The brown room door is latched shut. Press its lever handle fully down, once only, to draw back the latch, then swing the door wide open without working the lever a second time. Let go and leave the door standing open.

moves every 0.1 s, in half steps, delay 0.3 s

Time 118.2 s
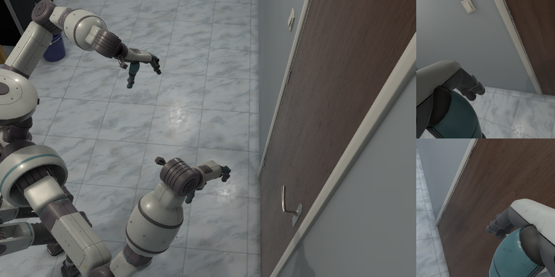C553 R504768398500600499577501564119t521486652i530630654m506630655e430796328 L438769530500600500423500436119t522514652i530370654m506370654e334739590

hold
Rt509505502i500504498m500501500
Rt546532501i502518492m500511498
Rt571569484i504529484m500528494
Rt560598459i506534476m500542485
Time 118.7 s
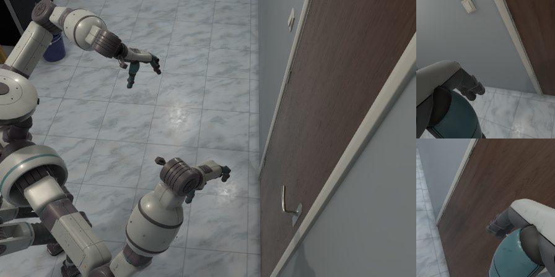C553 R504768398500600499577501564119t522487652i530630654m506630655e430796328 L438769530500600500423500436119t522514652i530370654m506370654e334739590

Rt512604443i506531473m501543476
Rt478575455i504520481m501523484
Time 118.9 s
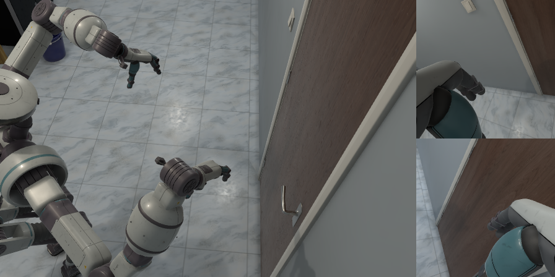C553 R504768398500600499577501564115t554505655i531642648m506638654e430796328 L438769530500600500423500436119t522514652i530370654m506370654e334739590

Rt476534480i501507493m500512488
Rt487509497i500496503m500504496
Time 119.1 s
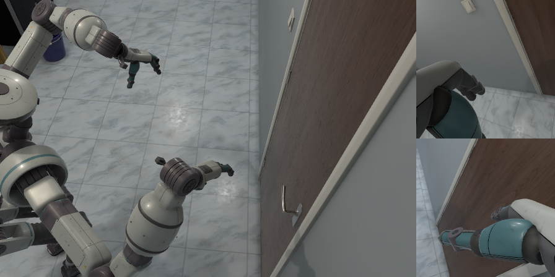C553 R504768398500600499577501564073t601571626i535662636m506669644e430796328 L438769530500600500423500436119t522514652i530370654m506370654e334739590

Rt499500500i498475516m500489508
Rt503497502i497448515m500457520
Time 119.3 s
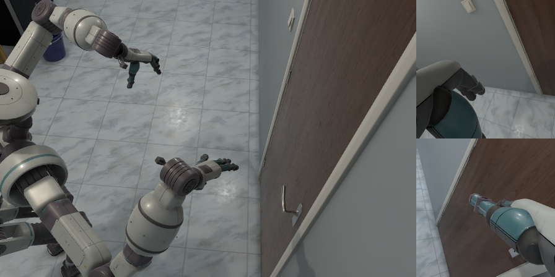C553 R504768398500600499577501564038t583621595i537676622m506684632e430796328 L438769530500600500423500436119t522514652i530370654m506370654e334739590

Rt505495503i497439502m501434512
Rt505494504i498456491m501439496
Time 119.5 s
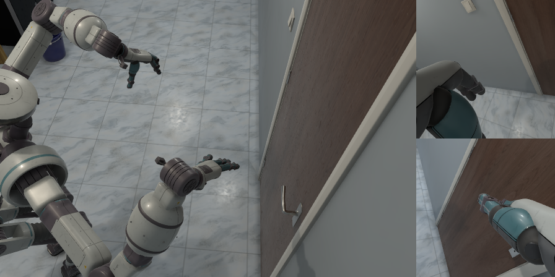C553 R504768398500600499577501564034t577624594i537671626m506687629e430796328 L438769530500600500423500436119t522514652i530370654m506370654e334739590

Rt504497501i499480492m500465490
Ri500494496
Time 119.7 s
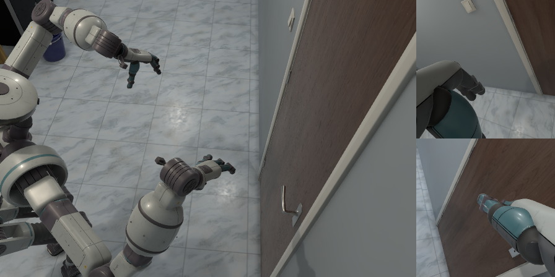C553 R504768398500600499577501564001t579623595i534633640m506655646e430796328 L438769530500600500423500436119t522514652i530370654m506370654e334739590

Rt501499500i500498499m500496498
hold
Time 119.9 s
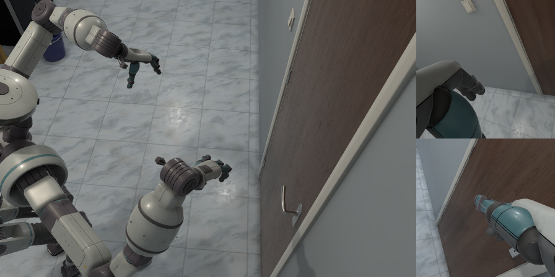C553 R504768398500600499577501564000t582619598i533604632m507612641e430796328 L438769530500600500423500436119t522514652i530370654m506370654e334739590

R507508504502502496500 L491496500
R520518509504508489500 L476492498
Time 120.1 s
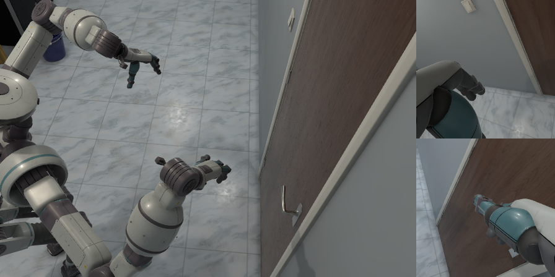C553 R504768398500600499577501564000t584619597i533601630m507606638e430796328 L438769530500600500423500436119t522514652i530370654m506370654e334739590

R534532514506512481500 L454484498
R547542519508516473500 L433476498
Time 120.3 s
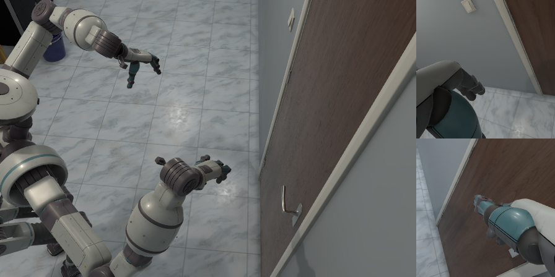C553 R504768398500600499577500564000t584618598i533601630m507605637e430796328 L438769530500600500423500436119t522514652i530370654m506370654e334739590

R554550522508520468500 L417468498
R556552523509520466500 L408466498e437478516
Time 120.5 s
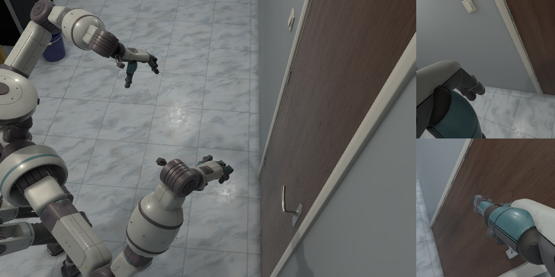C553 R507771399505600501579495561000t584618598i533601630m507605637e430799328 L435768529500600500423500436119t522514652i530370654m506370654e333739590

R556552523509520466500 L404464496502500501500
R557550522509520466500 L403464495
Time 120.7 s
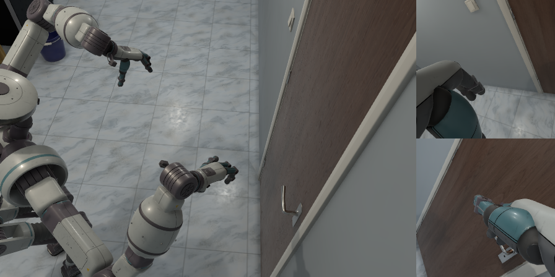C553 R513775401516599504582485556000t584618598i533601630m507605637e430805328 L427765529500600500423500436119t522514652i530370654m506370654e328738592

R558550523509520466500 L403464495
R559554525509520466500 L403464498
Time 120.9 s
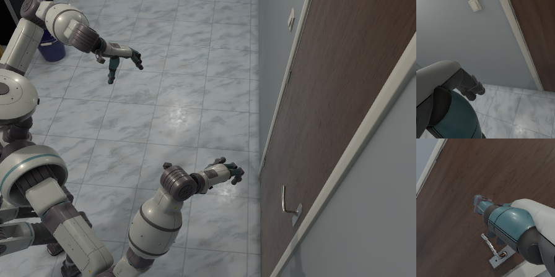C553 R519781404528596505583474549000t584618598i533601630m507605637e429814329 L417761529501600500423501436119t522514652i530370654m506370654e322736594

R559552525509520466500 L410464499e434482508
R558552523509520466500 L417468498
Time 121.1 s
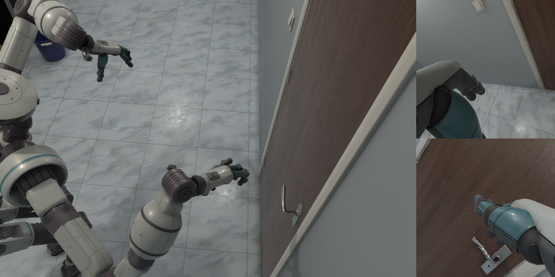C553 R526786406539592506583462542000t584618598i533601630m507605637e427821330 L407758529501600501423502436119t522514652i530370654m506370654e315734596

R561552522509520466500 L433474498
R563552523508518464500 L454482498
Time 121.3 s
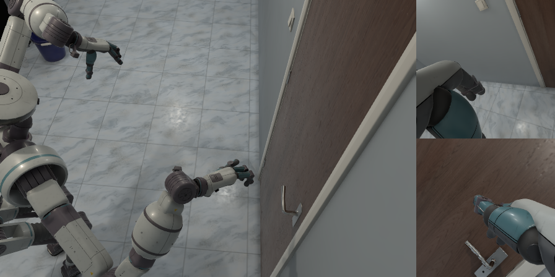C553 R533791408550587505581452534000t584618598i533601630m507605637e426828331 L397754528501600501423502436119t522514652i530370654m506370654e308733597

R565552522508520464500 L475490500
R565554522509520466500
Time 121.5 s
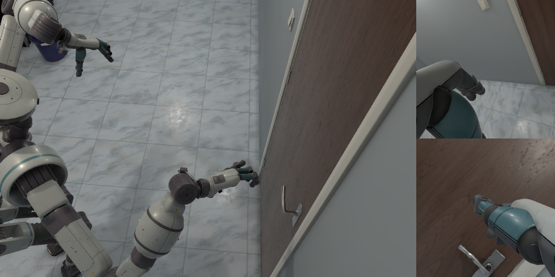C553 R539796410560580504577441526000t584618598i533601630m507605637e424834333 L388751528501600501423502436119t522514652i530370654m506370654e301731598

R567550523509520466500
R567548523509520466500 L500500500
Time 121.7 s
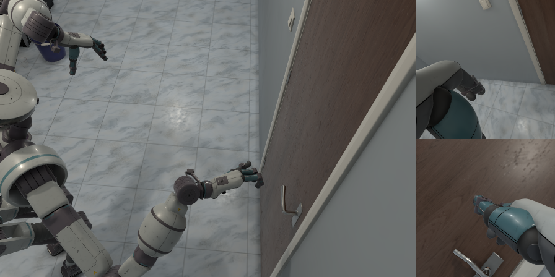C553 R546801413570572502570431520000t584618598i533601630m507605637e423841336 L384749528501600501423501436119t522514652i530370654m506370654e297731598

R567548523507520465500
R568546521507520465500
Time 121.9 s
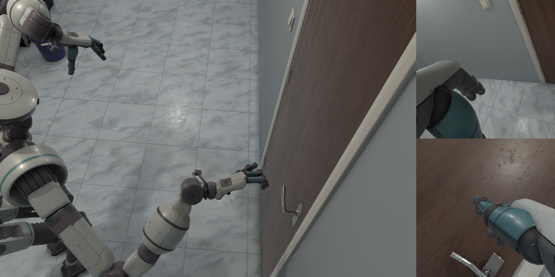C553 R553806415577563499563423512000t584618598i533601630m507605637e423850342 L383749528501600501423501436119t522514652i530370654m506370654e297731598

R560538519507518470500
R549530515506514476500e500560618
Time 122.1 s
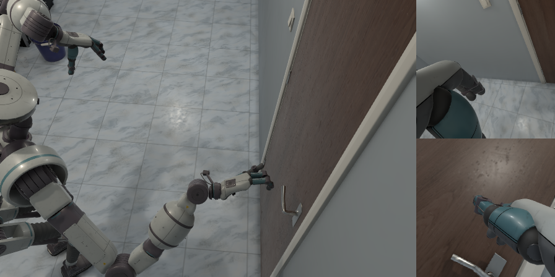C553 R561810417584554495554416505000t584618598i533601630m507605637e424860353 L383749528500600501423501436119t522514652i530370654m506370654e297731598

R529518509504508484500e500534575
Re499516536
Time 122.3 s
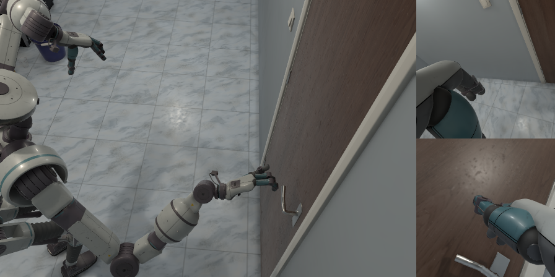C553 R568814418589544491544410499000t584618598i533601630m507605637e424871367 L383749528500600501423501436119t522514652i530370654m506370654e297731598

R501500498499502497500
hold
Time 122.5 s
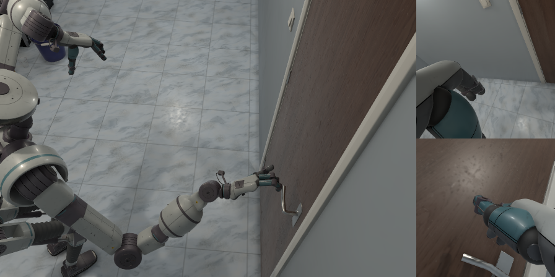C553 R573817420592538488537407495000t584618598i533601630m507605637e424877380 L383749528500600501423501436119t522514652i530370654m506370654e297731598

hold
R510502499
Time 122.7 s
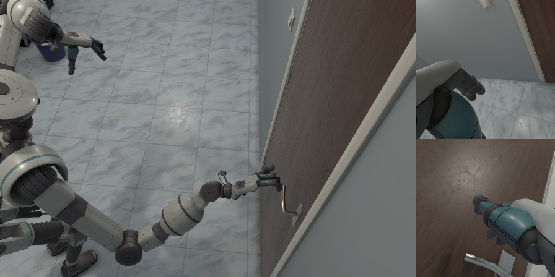C553 R573817420592536487536407495000t584618598i533601630m507605637e424879384 L383749528500600501423501436119t522514652i530370654m506370654e297731598

R525506495
R541510491
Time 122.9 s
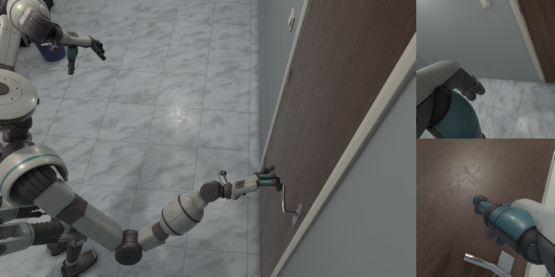C553 R573817420592536487535407495000t584618598i533601630m507605637e424880385 L383749528500600501423501436119t522514652i530370654m506370654e297731598

R554516488
R554520488
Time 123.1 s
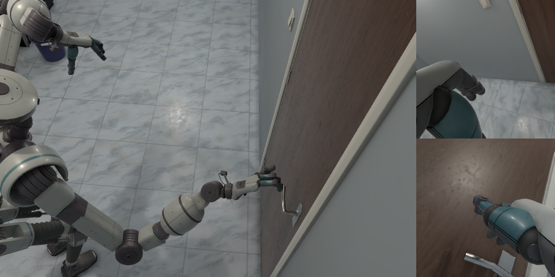C553 R575817420592536487535407495000t584618598i533601630m507605637e424879385 L383749528500600501423501436119t522514652i530370654m506370654e297731598

R545524493
R530530496
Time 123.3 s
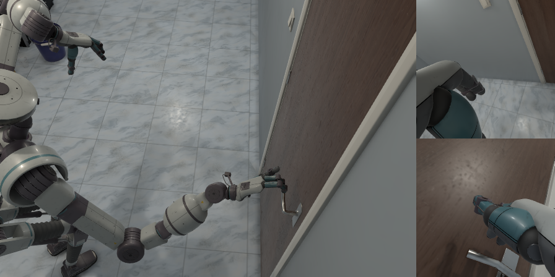C553 R579818418592536487535407495000t584618598i533601630m507605637e426878387 L383749528500600501423501436119t522514652i530370654m506370654e297731598

R515534497497498501500
R506536497496498500500e491508500
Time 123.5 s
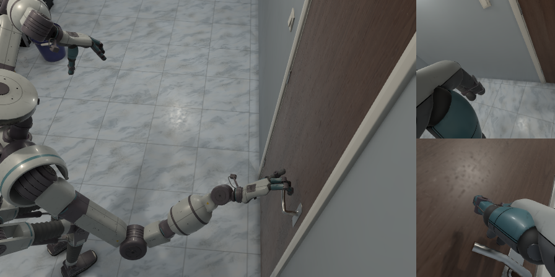C553 R585821417592536487536407495000t584618598i533601630m507605637e429877389 L383749528500600501423501436119t522514652i530370654m506370654e297731598

R501536494493500501500e489508496
R501540494490500501500e486510497
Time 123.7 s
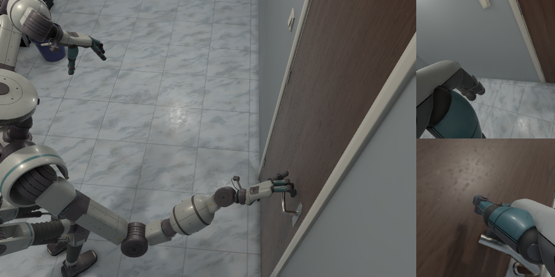C553 R588824417592536487536407495000t584618598i533601630m507605637e430877392 L383749528500600501423501436119t522514652i530370654m506370654e297731598

R501536494488500501500e487510495
R499534493488500501500e489510494
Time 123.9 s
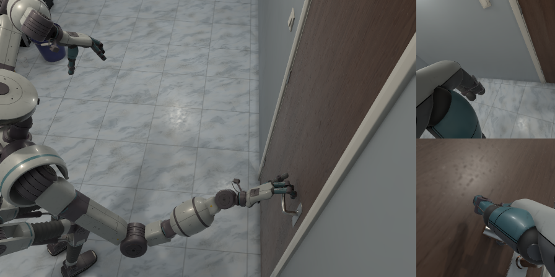C553 R588828417592536487536407497000t584618598i533601630m507605637e429878392 L383749528500600501423501436119t522514652i530370654m506370654e297731598

R499532493488500501500e490508493
R499526493490500501500
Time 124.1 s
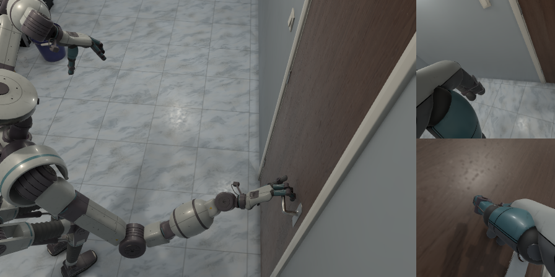C553 R588832416592536485536407501000t584618598i533601630m507605637e427879392 L383749528500600501423501436119t522514652i530370654m506370654e297731598

R502518496
Ri500498500
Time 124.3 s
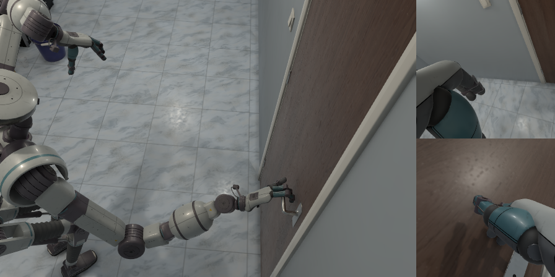C553 R588835415592535484536407505000t584618598i533602630m507606637e426880391 L383749528500600501423501436119t522514652i530370654m506370654e297731598

R503510499m500498501
hold
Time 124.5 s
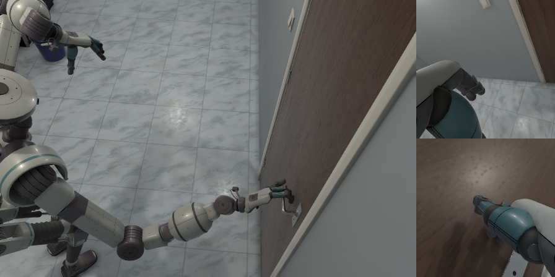C553 R588836415592535482537407509000t584618598i533602630m507606637e426880390 L383749528500600501423501436119t522514652i530370654m506370654e297731598

R503512495496500500500m500497501
R502518488486500501500
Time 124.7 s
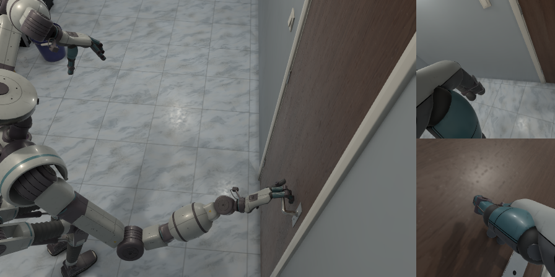C553 R588837415592535482537407509000t584618598i533601630m507607637e426880389 L383749528500600501423501436119t522514652i530370654m506370654e297731598

R503524481474500502500i500498500m499497500
R503526474468500501500
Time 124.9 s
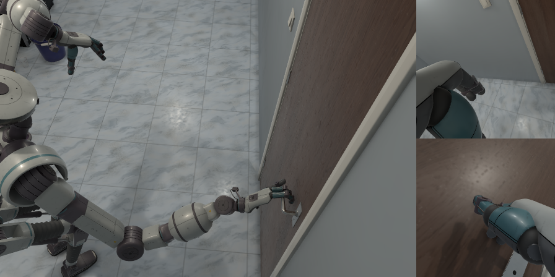C553 R588837414592535482537407509000t584618598i533601630m507607638e426880389 L383749528500600501423501436119t522514652i530370654m506370654e297731598

R504528472467500502500m500497500
R505526471464500503500
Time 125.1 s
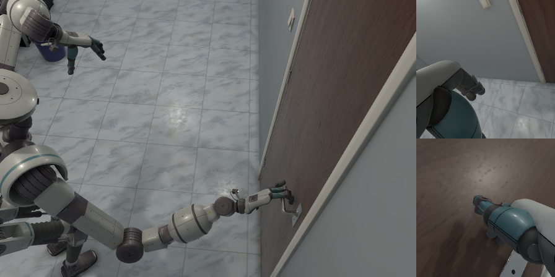C553 R588838413592534480538409515000t584618598i533601630m507606638e425879387 L383749528500600501423501436119t522514652i530370654m506370654e297731598

R504524468464500503500i499498500m500497500
R505526466464500503500m500497499
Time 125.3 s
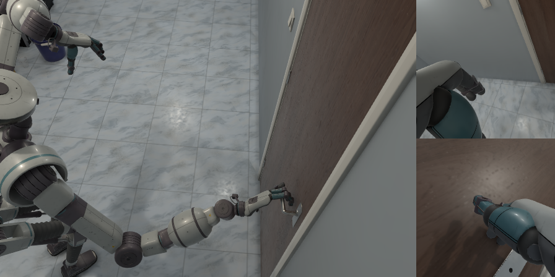C553 R588839411592532475538411526000t584618598i533601630m506606638e425878382 L383749528500600501423501436119t522514652i530370654m506370654e297731598

R503526465469500503500
R504528463476500503500i500498500
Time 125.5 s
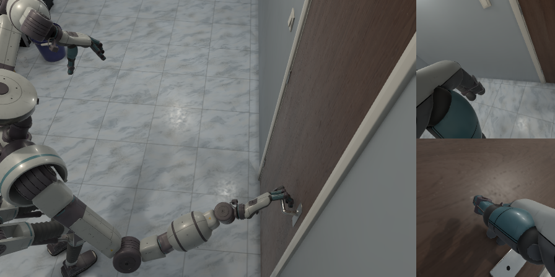C553 R588841408591529471539416538000t584618598i533601630m507605638e425875375 L383749528500600501423501436119t522514652i530370654m506370654e297731598

R505532466485500503500
R505532471
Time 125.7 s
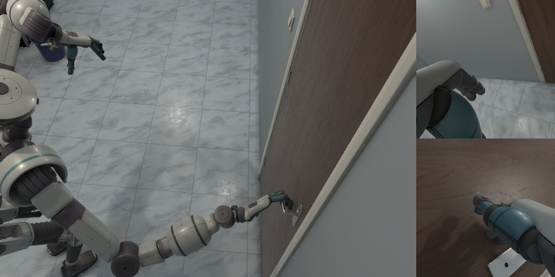C553 R587842405591526468539422548000t584618598i533601630m506605637e424872369 L383749528500600501423501436119t522514652i530370654m506370654e297731598

R504530475m500496501
Rm500494501
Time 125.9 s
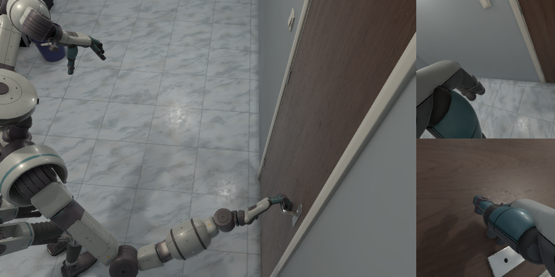C553 R587844402591524466540426554000t584618598i533601630m507606637e424870364 L383749528500600501423501436119t522514652i530370654m506370654e297731598

Ri500495500m500492501
Ri500494500m500491501
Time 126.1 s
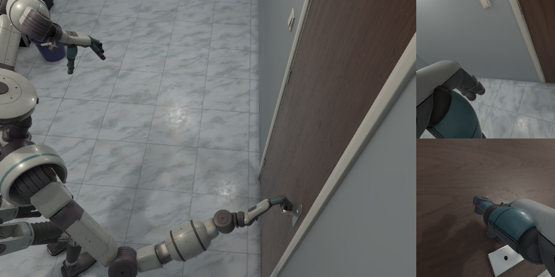C553 R587844401590524465541428556000t584618598i533603630m507608636e423869362 L382749529500600501423501436119t522514652i530370654m506370654e297731598

Rm500490501
R502528480i500493500m500489501e483526514
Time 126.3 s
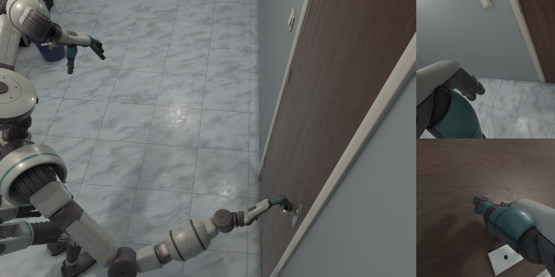C553 R587844401590525464542428555000t584618598i533603630m507609637e424868361 L382749529501600500423501436119t522514652i530370654m506370654e297731598

R488526484502500496500
R469522490502502496500i500492500m500488501
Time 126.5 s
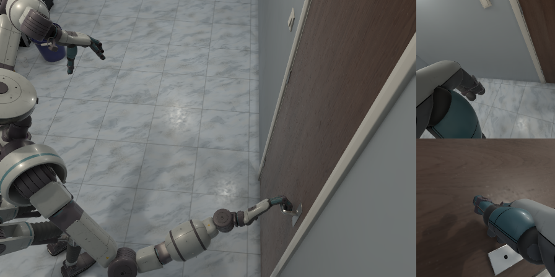C553 R586844401590525464543428555000t584618598i533603629m507609637e424867360 L382749529501600500423501436119t522514652i530370654m506370654e297731598

R453516499502502496500m500488501
R440510506503500499500i500493500
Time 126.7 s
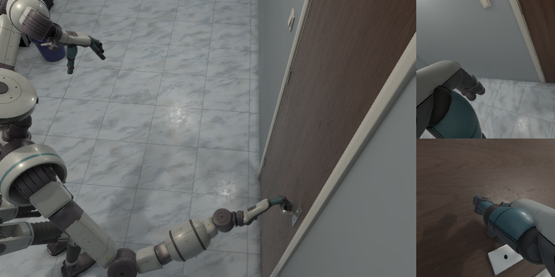C553 R586844401589526463543428555000t584618598i533603629m507609637e424866360 L382749529500600500423501436119t522514652i530370654m506370654e297731598

R431506515502500501500i500494500m499490500e459512466
R430504524511500501500e461522483
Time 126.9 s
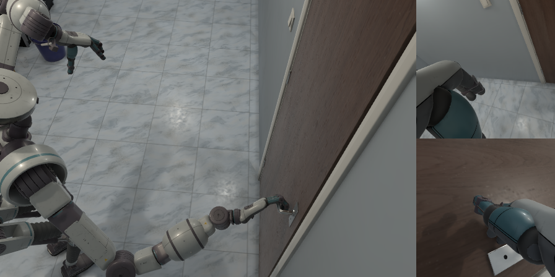C553 R581844402588526461545429553000t584618598i533601630m507606638e422867358 L382749529500600500423501436119t522514652i530370654m506370654e297731598

R438502535523500499500i500498499m499495500e462544516
R449500540534498496500m500497500e465558540
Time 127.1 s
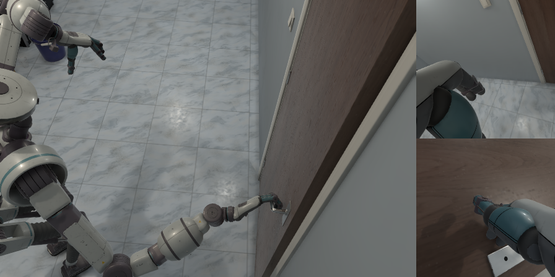C553 R574843404587528459547429552000t584618598i533598630m507603638e419867355 L383749528500600501423501436119t522514652i530370654m506370654e297731598

R457498541537498495500i500500499m500499500
R463496539538498493500i500501500m500500499
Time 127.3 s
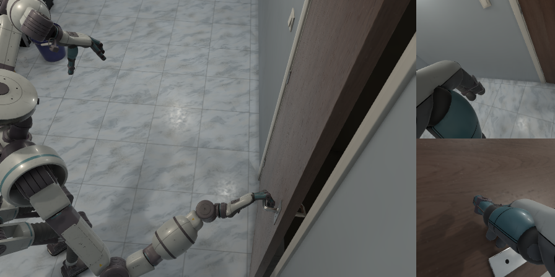C553 R567843407587530460548427548000t584618598i533596630m507599638e416869352 L383749528500600501423501436119t522514652i530370654m506370654e297731598

R465494540538498493500i500501500m500501499
R462490541539498491500i500501500m500501500
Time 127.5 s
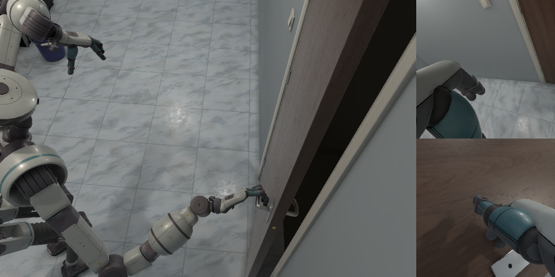C553 R562842412587534464547420538000t584618598i533597630m507599638e412874356 L383749528500600501423501436119t522514652i530370654m506370654e297731598

R462486541537498491500m500501500e471552571
R459484542535498490500i500500499m500501500e469548574
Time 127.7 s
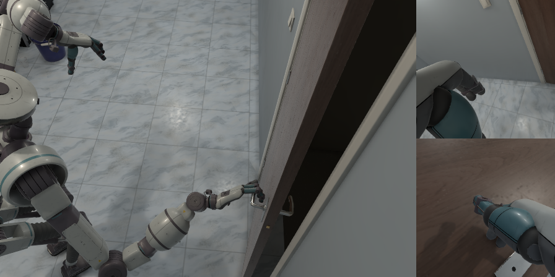C553 R558841417588536469545415527000t584618598i533598630m507601637e410880362 L383749528500600501423501436119t522514652i530370654m506370654e297731598

R457482542536498488500e466548579
R449486543529500488500e463544573
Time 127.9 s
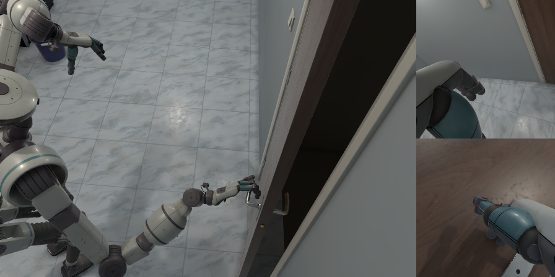C553 R554839421589538474543411515000t584618598i533600630m507603637e407886370 L383749528500600501423501436119t522514652i530370654m506370654e297731598

R441488541518502492500m499500500
R440490536507502495500
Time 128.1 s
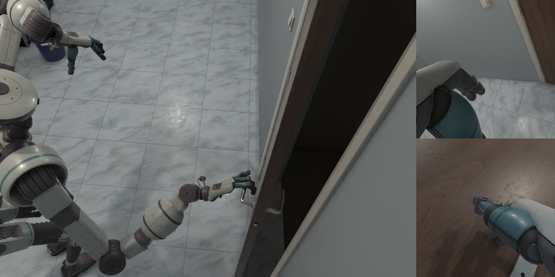C553 R550837426590538479540408504000t584618598i533601630m507604637e405891377 L383749528500600501423501436119t522514652i530370654m506370654e297731598

R445494529502504496500
R457498525501504498500
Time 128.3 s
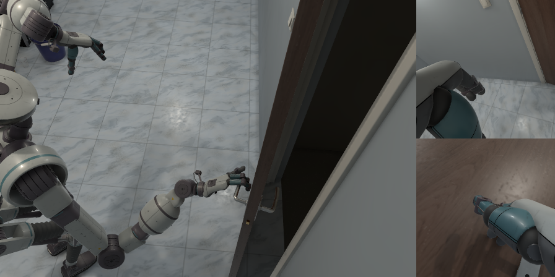C553 R544835430591537482537407495000t584618598i533601629m507604637e401895385 L383749528500600501423501436119t522514652i530370654m506370654e297731598

R469500520500504500500i501499501m500500501
R480490512500504500500m501500501e497502510
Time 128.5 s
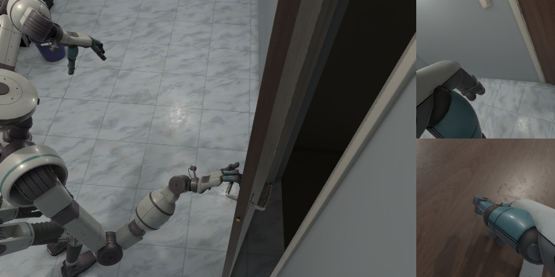C553 R538834434591536482536407493000t584618598i533601629m506604637e398898390 L383749528500600501423501436119t522514652i530370654m506370654e297731598

R490470506501502498500i500500501
R493448501500498496500
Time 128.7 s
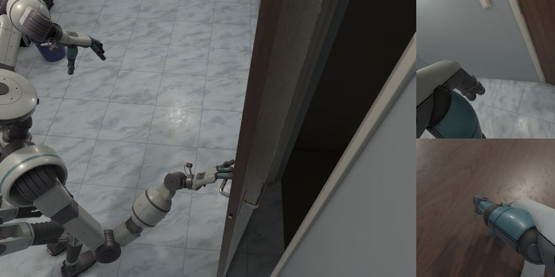C553 R534833436591536480535407492000t584618598i533600629m506605637e395900393 L383749528500600501423501436119t522514652i530370654m506370654e297731598

R490434497498494492500m500500499
R486418492497490485500e525480463
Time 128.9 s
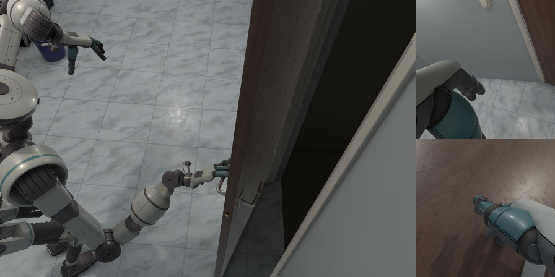C553 R532832437591536479535407492000t584618598i534600630m507605638e395900394 L383749528500600501423501436119t522514652i530370654m506370654e297731598

R481406485496488478500e522478451
R475402475496484473500
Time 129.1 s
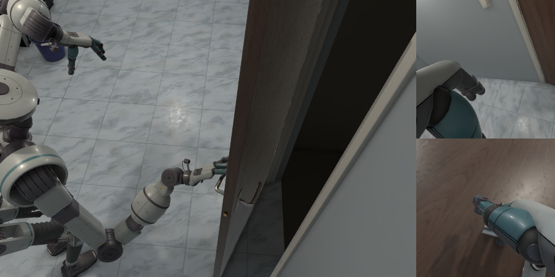C553 R531825437592534480533406493000t584618598i533600630m507605638e397899394 L383749528500600501423501436119t522514652i530370654m506370654e297731598

R469402469496480470500
R465406463497478469500
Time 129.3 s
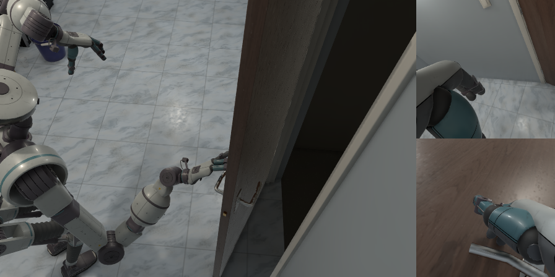C553 R530816437595528483527404495000t584618598i533600630m507604637e399897390 L383749528500600501423501436119t522514652i530370654m506370654e297731598

R465414456499478468500e486488449
R468422451501476469500
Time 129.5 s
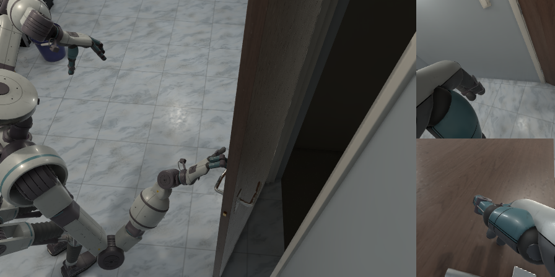C553 R527805434598518489518402498000t584618598i533600630m507605637e401895384 L383749528500600501423501436119t522514652i530370654m506370654e297731598

R471430444503474470500
R474438438505472471500
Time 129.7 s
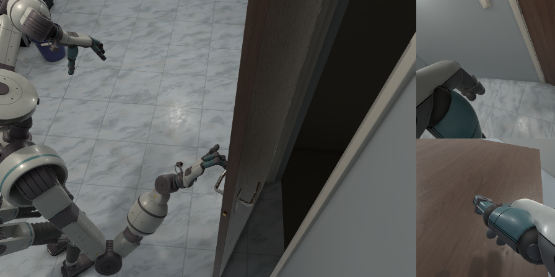C553 R523794431600506497506400500000t584618598i533600630m507605637e401893378 L383749528500600501423501436119t522514652i530370654m506370654e297731598

R479448434505472473500
R485458431504472475500
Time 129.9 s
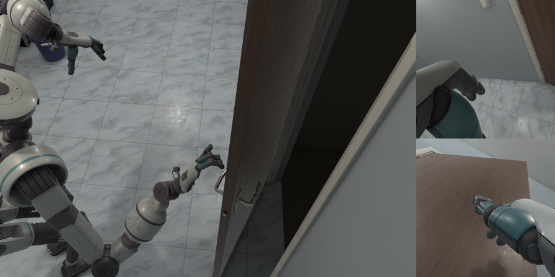C553 R520786426600495506495400500000t584618598i533600630m507605637e399892373 L383749528500600501423501436119t522514652i530370654m506370654e297731598

R492466427506470476500
R497472426508468477500
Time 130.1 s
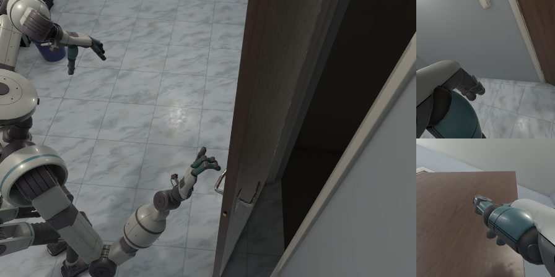C553 R517779419598485516486401497000t584618598i533600630m507605637e397893373 L383749528500600501423501436119t522514652i530370654m506370654e297731598

R503476424511468479500
R512480424510468481500
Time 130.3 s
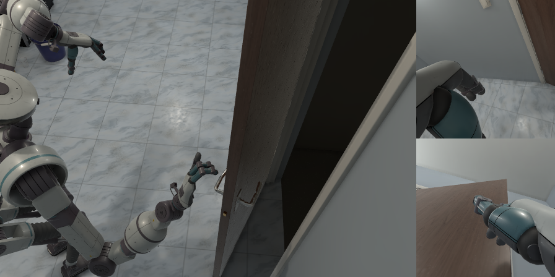C553 R515774413594477526478403494000t584618598i533600630m507605637e396894377 L383749528500600501423501436119t522514652i530370654m506370654e297731598

R521482427510466482500e557474522
R535484432510466485500
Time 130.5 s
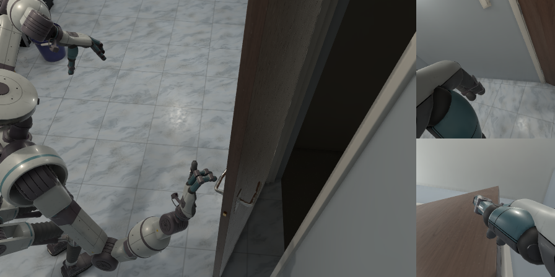C553 R514771405588469537471405488000t584618598i533600630m507605637e399895382 L383749528500600501423501436119t522514652i530370654m506370654e297731598

R547488439511466488500
R563492448509464491500
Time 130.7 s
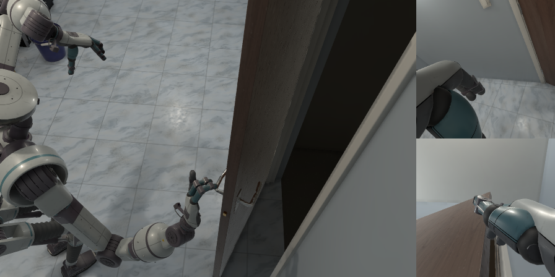C553 R515768398580461546466408481000t584618598i533600630m507605637e404894386 L383749528500600501423501436119t522514652i530370654m506370654e297731598

R578494456505464496500
R592496473499464502500e572424459
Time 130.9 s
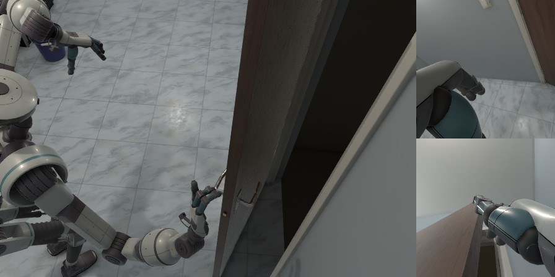C553 R518767391571455554464410473000t584618598i533600630m507605637e410890387 L383749528500600501423501436119t522514652i530370654m506370654e297731598

R600500488491466509500e568416450
R596502507483470514500
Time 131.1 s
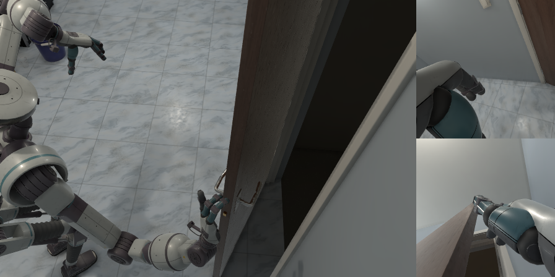C553 R525766386562452562466413466000t584618598i533600630m507605637e418885385 L383749528500600501423501436119t522514652i530370654m506370654e297731598

R589504521478476515500
R578506536473480517500
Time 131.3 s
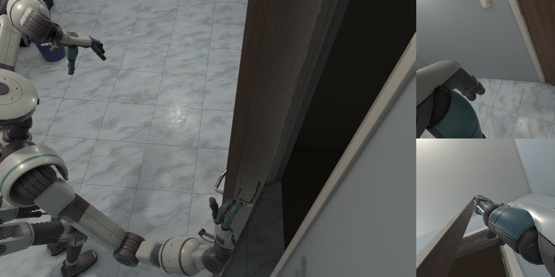C553 R535766384553453570471412463000t584618598i533600630m507605637e426876381 L383749528500600501423501436119t522514652i530370654m506370654e297731598

R568508546468482517500
R559508555465486518500
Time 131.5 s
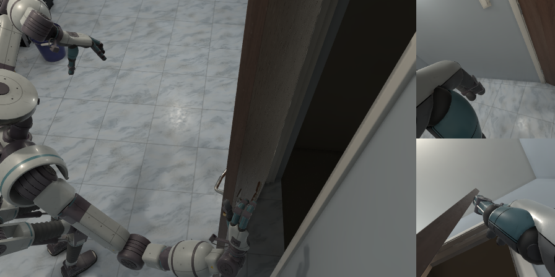C553 R545766385546460579479408466000t584618598i533600630m507605637e433867375 L383749528500600501423501436119t522514652i530370654m506370654e297731598

R550508563465488518500
R541508575464490517500e525432479
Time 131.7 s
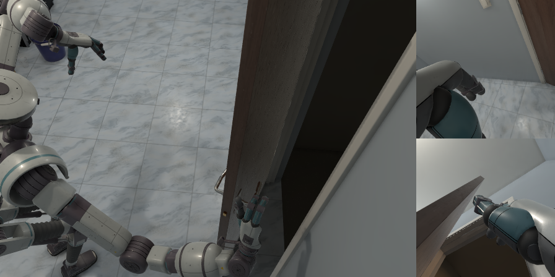C553 R552767389542470586486405474000t584618598i533600630m507605637e438857370 L383749528500600501423501436119t522514652i530370654m506370654e297731598

R537506584465492515500
R528504583472494510500
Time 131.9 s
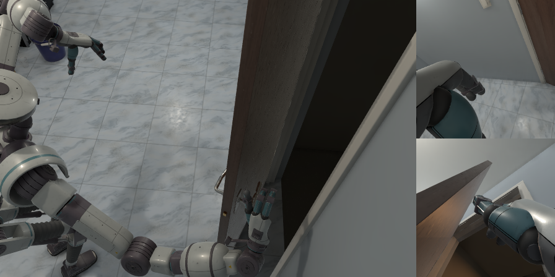C553 R558769395538483591493401485000t584618598i533600630m507605637e441848365 L383749528500600501423501436119t522514652i530370654m506370654e297731598

R516504575483498507500
R508504552491500504500
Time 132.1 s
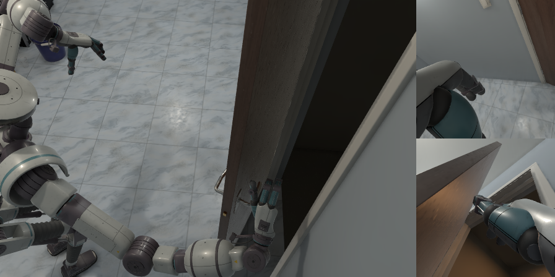C553 R562770403535496594499400497000t584618598i533600630m507605637e445840363 L383749528500600501423501436119t522514652i530370654m506370654e297731598

hold
hold
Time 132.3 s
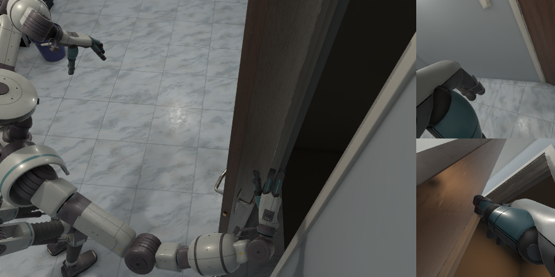C553 R565771411532506595502400505000t584618598i533600630m507605637e447834363 L383749528500600501423501436119t522514652i530370654m506370654e297731598

hold
R500500504 L500500500
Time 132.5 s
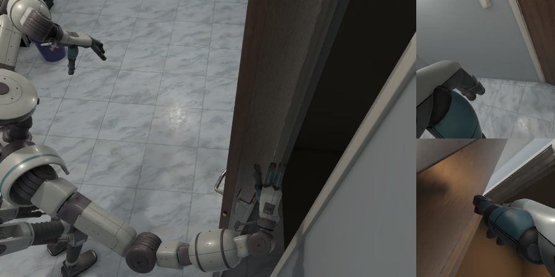C553 R565771416532508594503400508000t584618598i533600630m507605637e448834364 L383749528500600501423501436119t522514652i530370654m506370654e297731598

hold
hold
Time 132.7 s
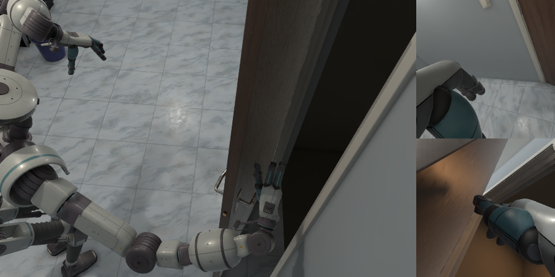C553 R565771416532508594503400508000t584618598i533600630m507605637e448834364 L383749528500600501423501436119t522514652i530370654m506370654e297731598

R501502503
hold
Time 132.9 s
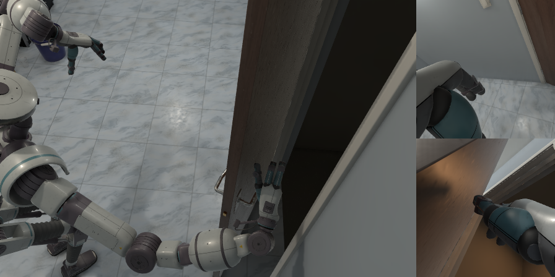C553 R565771416532508594503400508000t584618598i533600630m507605637e448834364 L383749528500600501423501436119t522514652i530370654m506370654e297731598

hold
R497498501
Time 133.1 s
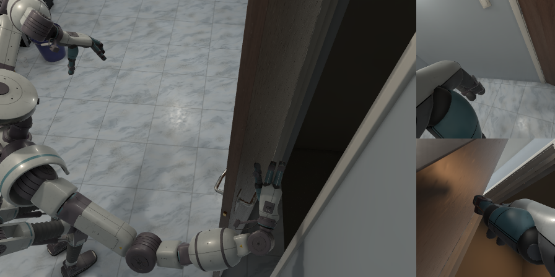C553 R565771416532508594503400508000t584618598i533600630m507605637e448834364 L383749528500600501423501436119t522514652i530370654m506370654e297731598

R484498509
R466500516
R452500522503500499500
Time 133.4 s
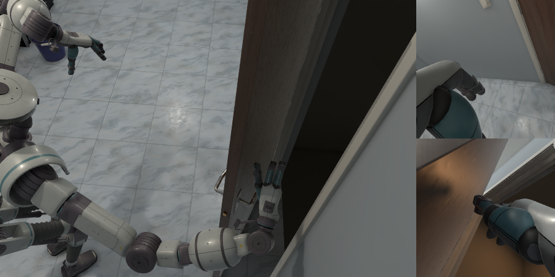C553 R565772417532508594503400508000t584618598i533600630m507605637e448834364 L383749528500600501423501436119t522514652i530370654m506370654e297731598

R444498524506498497500e470552493
R432498529509496496500e466562500
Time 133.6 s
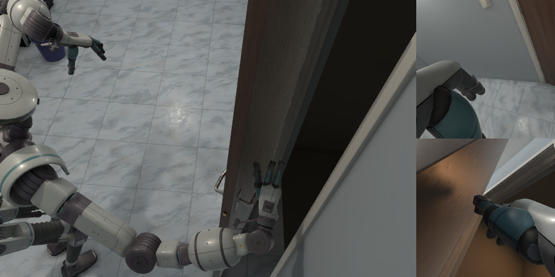C553 R564771417532508594503400508000t584618598i533600630m507605637e447835363 L383749528500600501423501436119t522514652i530370654m506370654e297731598

R415496538512496495500t504498500e460572503
R403494545513498493500t506498500e453578506
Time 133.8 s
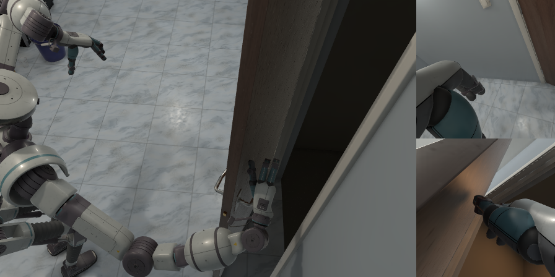C553 R559771420533508594503400507000t584618598i533600630m507605637e444839361 L383749528500600501423501436119t522514652i530370654m506370654e297731598

R398494549513498493500t507497500e451580514
R399494552513496493500t508497500
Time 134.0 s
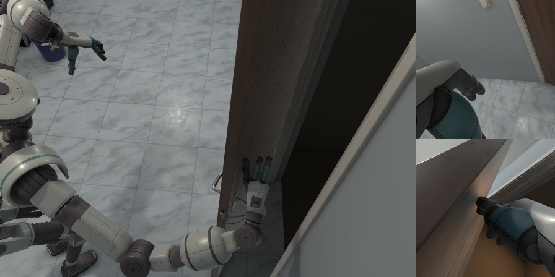C553 R553771422532505595503400504000t578620598i533600630m507605637e440845360 L384749528500600501423501436119t522514652i530370654m506370654e297731598

R403498557513496493500t507497500
R406498560512496495500t503498500
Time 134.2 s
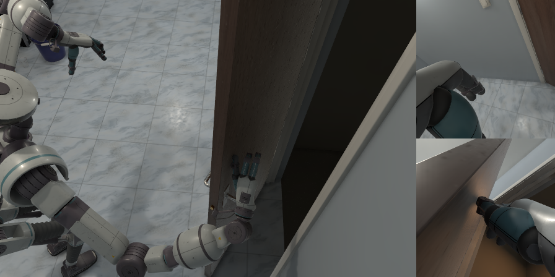C553 R543771427531500595501400500000t578620598i533600630m507605637e435854360 L383749528500600501423500436119t522514652i530370654m506370654e297731598

R407498563511496497500t500499500e460560531
R408498564509498496500t499500500e465556536
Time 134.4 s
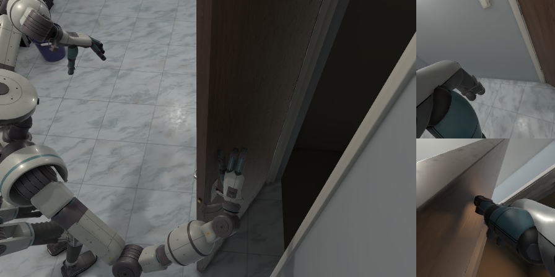C553 R532769433530495595499400495000t583618598i533600630m507605637e430861362 L383749528500600501423501436119t522514652i530370654m506370654e297731598

R411498568509498496500t498501500
R413498571509498496500
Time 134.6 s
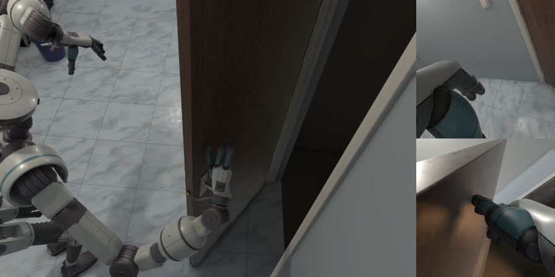C553 R522769439530491595498400491000t586617598i533600630m507605637e425868364 L383749528500600501423501436119t522514652i530370654m506370654e297731598

R414498574506498497500
R416498575506498497500e476534535
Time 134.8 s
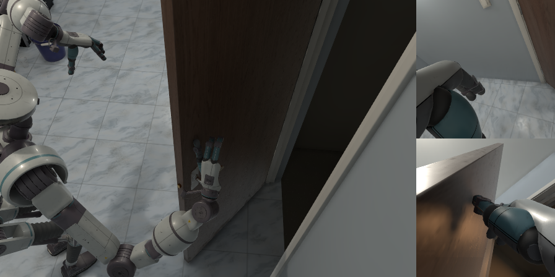C553 R512769446529487595497401488000t584617598i533600630m507605637e421874367 L383749528500600501423501436119t522514652i530370654m506370654e297731598

R419498579e478532540
R421498582504500497500e483528541
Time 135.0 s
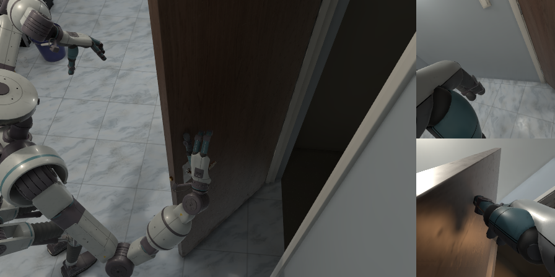C553 R503768453529484594496401484000t582618598i533600630m507605637e418879370 L383749528500600501423501436119t522514652i530370654m506370654e297731598

R425498584504500497500e487524536
R428500586504500497500t502499501
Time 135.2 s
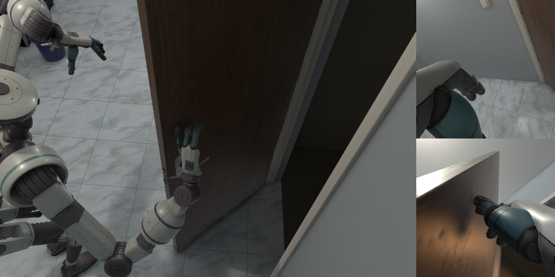C553 R494768461528482594495402482000t582618598i533600630m507605637e415882373 L383749528500600501423501436119t522514652i530370654m506370654e297731598

R430500587
R432500591501502498500
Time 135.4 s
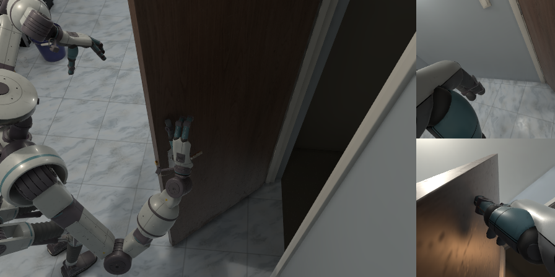C553 R486768470528480594495402481000t582619598i533600630m507605637e413885377 L383749528500600501423501436119t522514652i530370654m506370654e297731598

R436500593t502499500
R440500595500502500500
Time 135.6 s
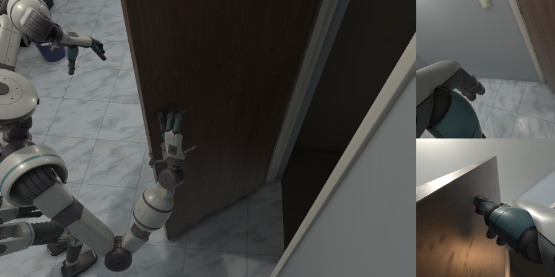C553 R478767479528478593494402479000t582619598i533600630m507605637e412887381 L383749528500600501423501436119t522514652i530370654m506370654e297731598

R441502596t502498500
R445502597497502501500t502498500
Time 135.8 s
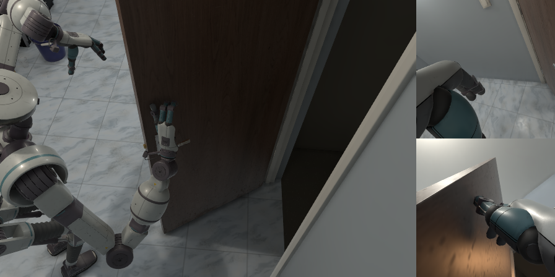C553 R471767489529478593494402479000t582619599i533600630m507605637e412888385 L383749528500600501423501436119t522514652i530370654m506370654e297731598

R448502599496502500500
R452502601496504500500t503498500e545474538
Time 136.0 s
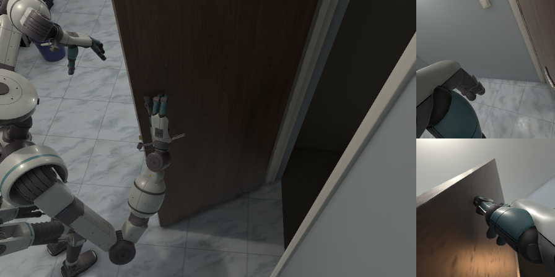C553 R464767499530478593494403478000t583619599i533600630m507605637e414888389 L383749528500600501423501436119t522514652i530370654m506370654e297731598

R456502601495504502500e548470542
R460502599493504501500t502499500e550466546
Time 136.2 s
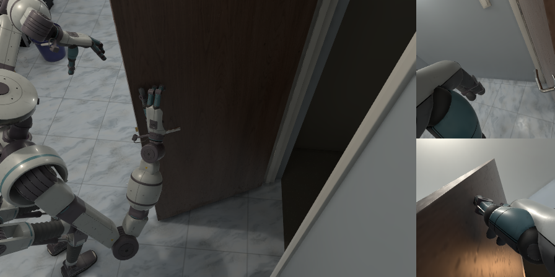C553 R458767509530478593494402479000t582618598i533600630m507605637e416888394 L383749528500600501423501436119t522514652i530370654m506370654e297731598

R466504596493504501500e548464549
R473504592492504502500t499501500i500501500e545464552
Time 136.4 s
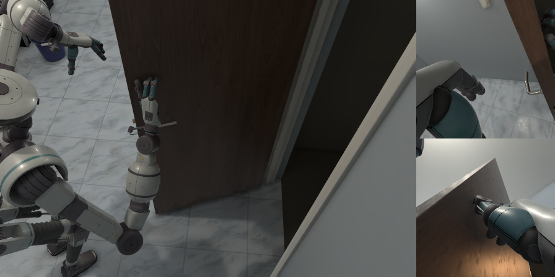C553 R453768520531479593494402480000t583618598i533600630m507605637e421886399 L383749528500600501423501436119t522514652i530370654m506370654e297731598

R475502589492502502500e540466556
R479502584492502502500e536466556
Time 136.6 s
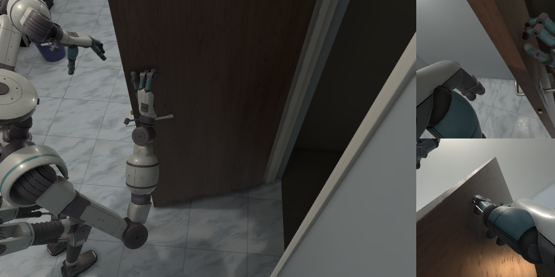C553 R449768531533481592494402482000t585617598i533600630m507605637e425883404 L383749528500600501423501436119t522514652i530370654m506370654e297731598

R482504579492504502500e530468553
R487502575492504502500e526470553
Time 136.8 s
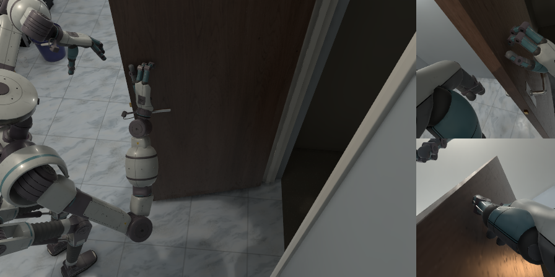C553 R446768540535483592495401484000t585617598i533600630m507605637e430880410 L383749528500600501423501436119t522514652i530370654m506370654e297731598

R487502570492502502500e521472553
R492502566492502502500e519474549
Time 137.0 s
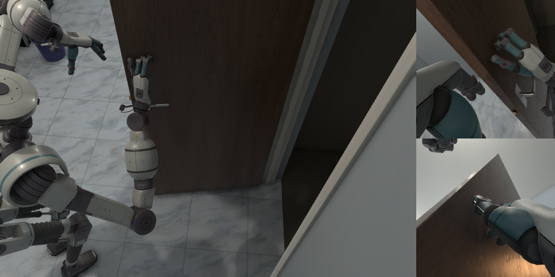C553 R443769550536486592496401487000t584617598i533601630m507605637e433877417 L383749528500600501423501436119t522514652i530370654m506370654e297731598

R493502560492504502500e514476546
R495504554494504503500e512478541
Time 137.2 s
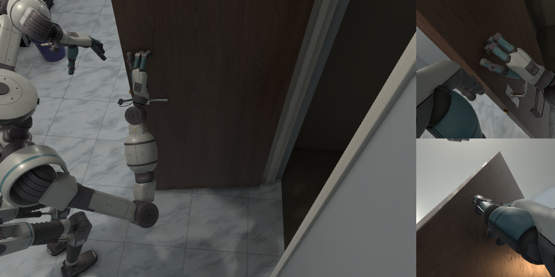C553 R442769558537489592496401489000t584617598i533601630m507605637e435874423 L383749528500600501423501436119t522514652i530370654m506370654e297731598

R494502549495502502500
R497502544495502502500
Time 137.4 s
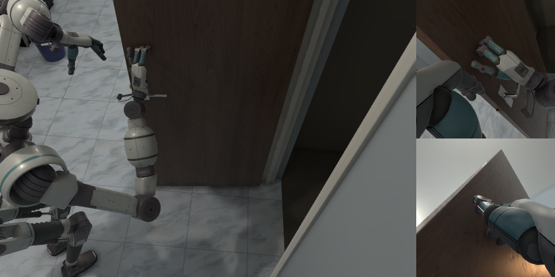C553 R441769565538492592497400492000t584617598i533601630m507605637e437871429 L383749528500600501423501436119t522514652i530370654m506370654e297731598

R497500539495502502500
R498500533496502503500
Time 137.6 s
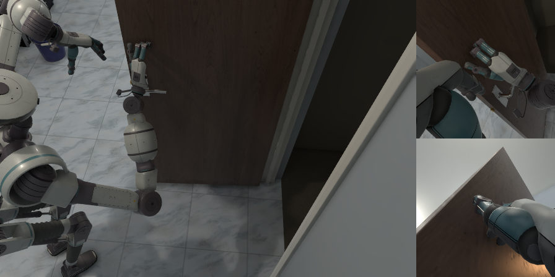C553 R440770571540494592498400494000t584617598i533601630m507605637e438869434 L383749528500600501423501436119t522514652i530370654m506370654e297731598

R498500529496502503500
R498502524
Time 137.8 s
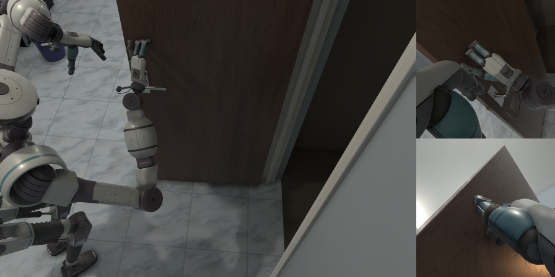C553 R440770576541496591498400496000t584617598i533601630m507605637e439867437 L383749528500600501423501436119t522514652i530370654m506370654e297731598

R500500521497500501500
R500500513
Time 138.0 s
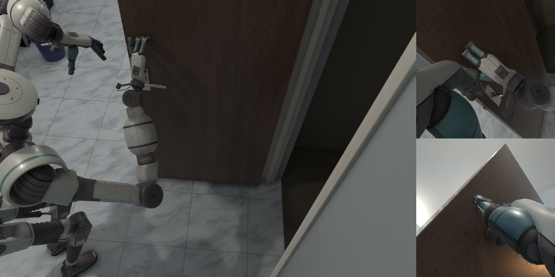C553 R439770580541498591499400498000t584617598i533601630m507605637e439866441 L383749528500600501423501436119t522514652i530370654m506370654e297731598

hold
hold
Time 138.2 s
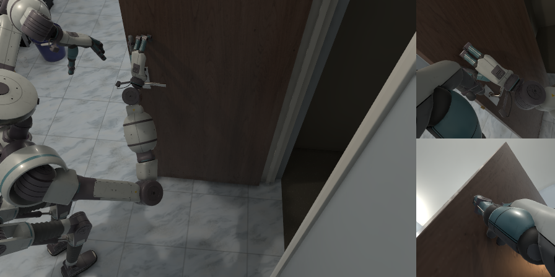C553 R439770582542499591500400499000t584617598i533601630m507605637e439865443 L383749528500600501423501436119t522514652i530370654m506370654e297731598

hold
hold
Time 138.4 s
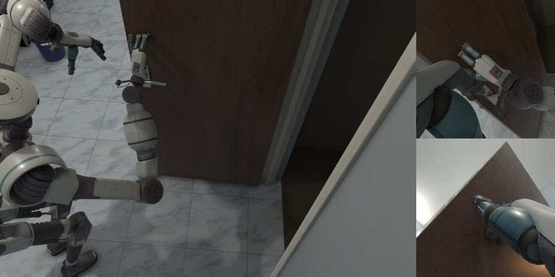C553 R439770584542500591500400500000t584617598i533601630m507605637e439865444 L383749528500600501423501436119t522514652i530370654m506370654e297731598

hold
R501502498
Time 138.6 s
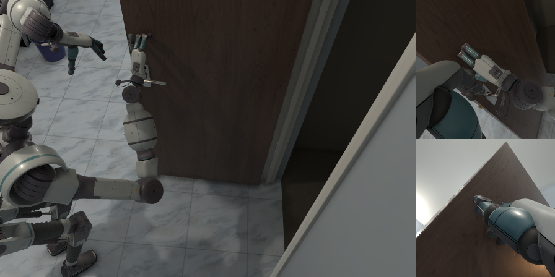C553 R439770584542500591500400500000t584617598i533601630m507605637e439865445 L383749528500600501423501436119t522514652i530370654m506370654e297731598

R502502496
hold
hold
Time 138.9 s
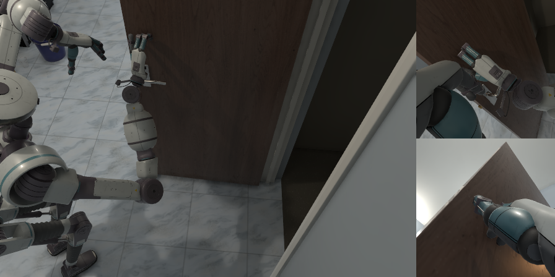C553 R439770584542500591500400500000t584617598i533601630m507605637e439865444 L383749528500600501423501436119t522514652i530370654m506370654e297731598

hold
R494500481e510494482
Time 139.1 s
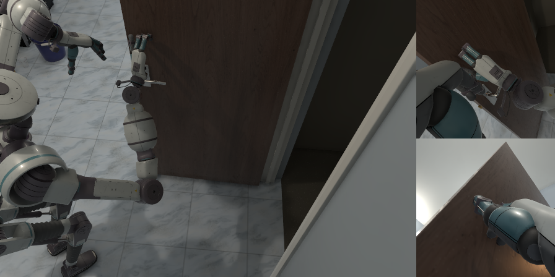C553 R439770584542500591500400500000t584617598i533601630m507605637e439865444 L383749528500600501423501436119t522514652i530370654m506370654e297731598

R488500459
R480498432
R476500414e514502428
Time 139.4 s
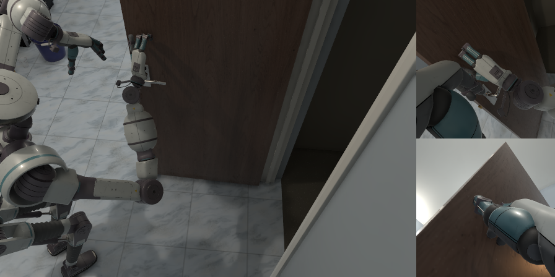C553 R439770584542500591500400500000t584617598i533601630m507605637e439865444 L383749528500600501423501436119t522514652i530370654m506370654e297731598

R473500408e516498420
R475500411
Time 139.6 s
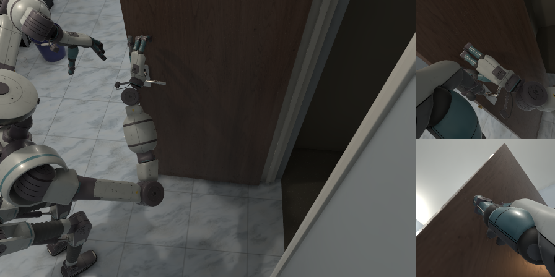C553 R438770580542500591500400500000t584617598i533601630m507605637e440864440 L383749528500600501423501436119t522514652i530370654m506370654e297731598

R479498429
R486500451
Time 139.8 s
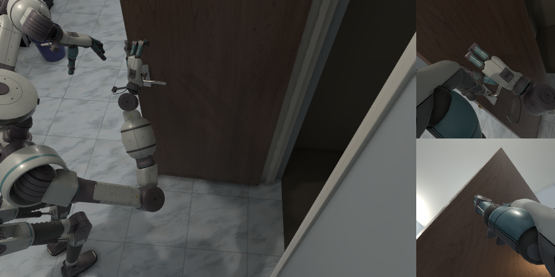C553 R436770571542500591500400500000t584617598i533601630m507605637e442865433 L383749528500600501423501436119t522514652i530370654m506370654e297731598

R492500477
hold
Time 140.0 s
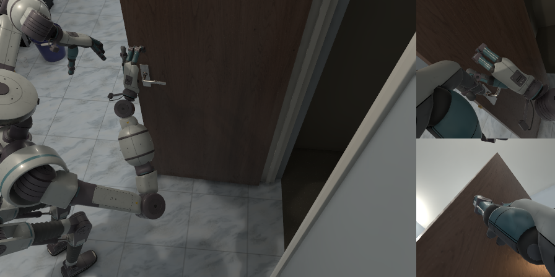C553 R433770561542500591500400500000t584617598i533601630m507605637e443865424 L383749528500600501423501436119t522514652i530370654m506370654e297731598

R500500500
hold
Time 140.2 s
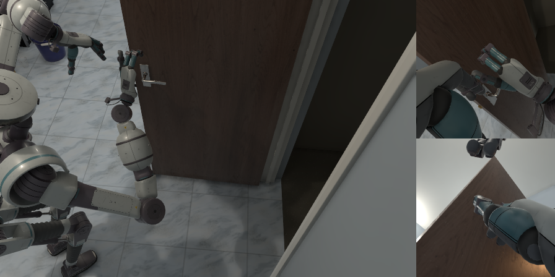C553 R431770555542500591500400500000t584617598i533601630m507605637e443865420 L383749528500600501423501436119t522514652i530370654m506370654e297731598

hold
hold
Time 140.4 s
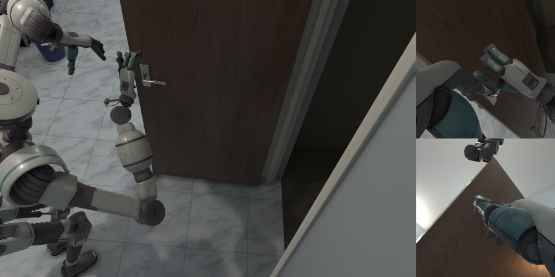C553 R431770554542500591500400500000t584617598i533601630m507605637e443865419 L383749528500600501423501436119t522514652i530370654m506370654e297731598

hold
hold
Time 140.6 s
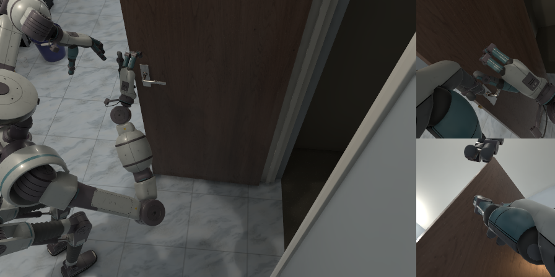C553 R431770554542500591500400500000t584617598i533601630m507605637e443865419 L383749528500600501423501436119t522514652i530370654m506370654e297731598

hold
hold
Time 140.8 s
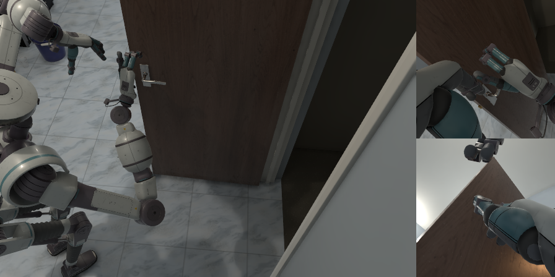C553 R431770554542500591500400500000t584617598i533601630m507605637e443865419 L383749528500600501423501436119t522514652i530370654m506370654e297731598

hold
hold
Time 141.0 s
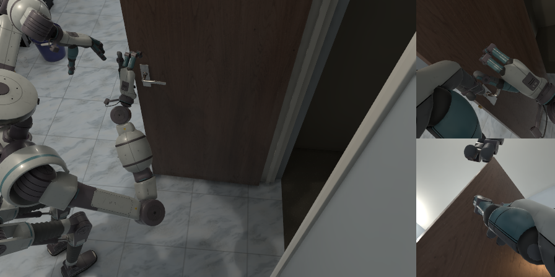C553 R431770554542500591500400500000t584617598i533601630m507605637e443865419 L383749528500600501423501436119t522514652i530370654m506370654e297731598

done
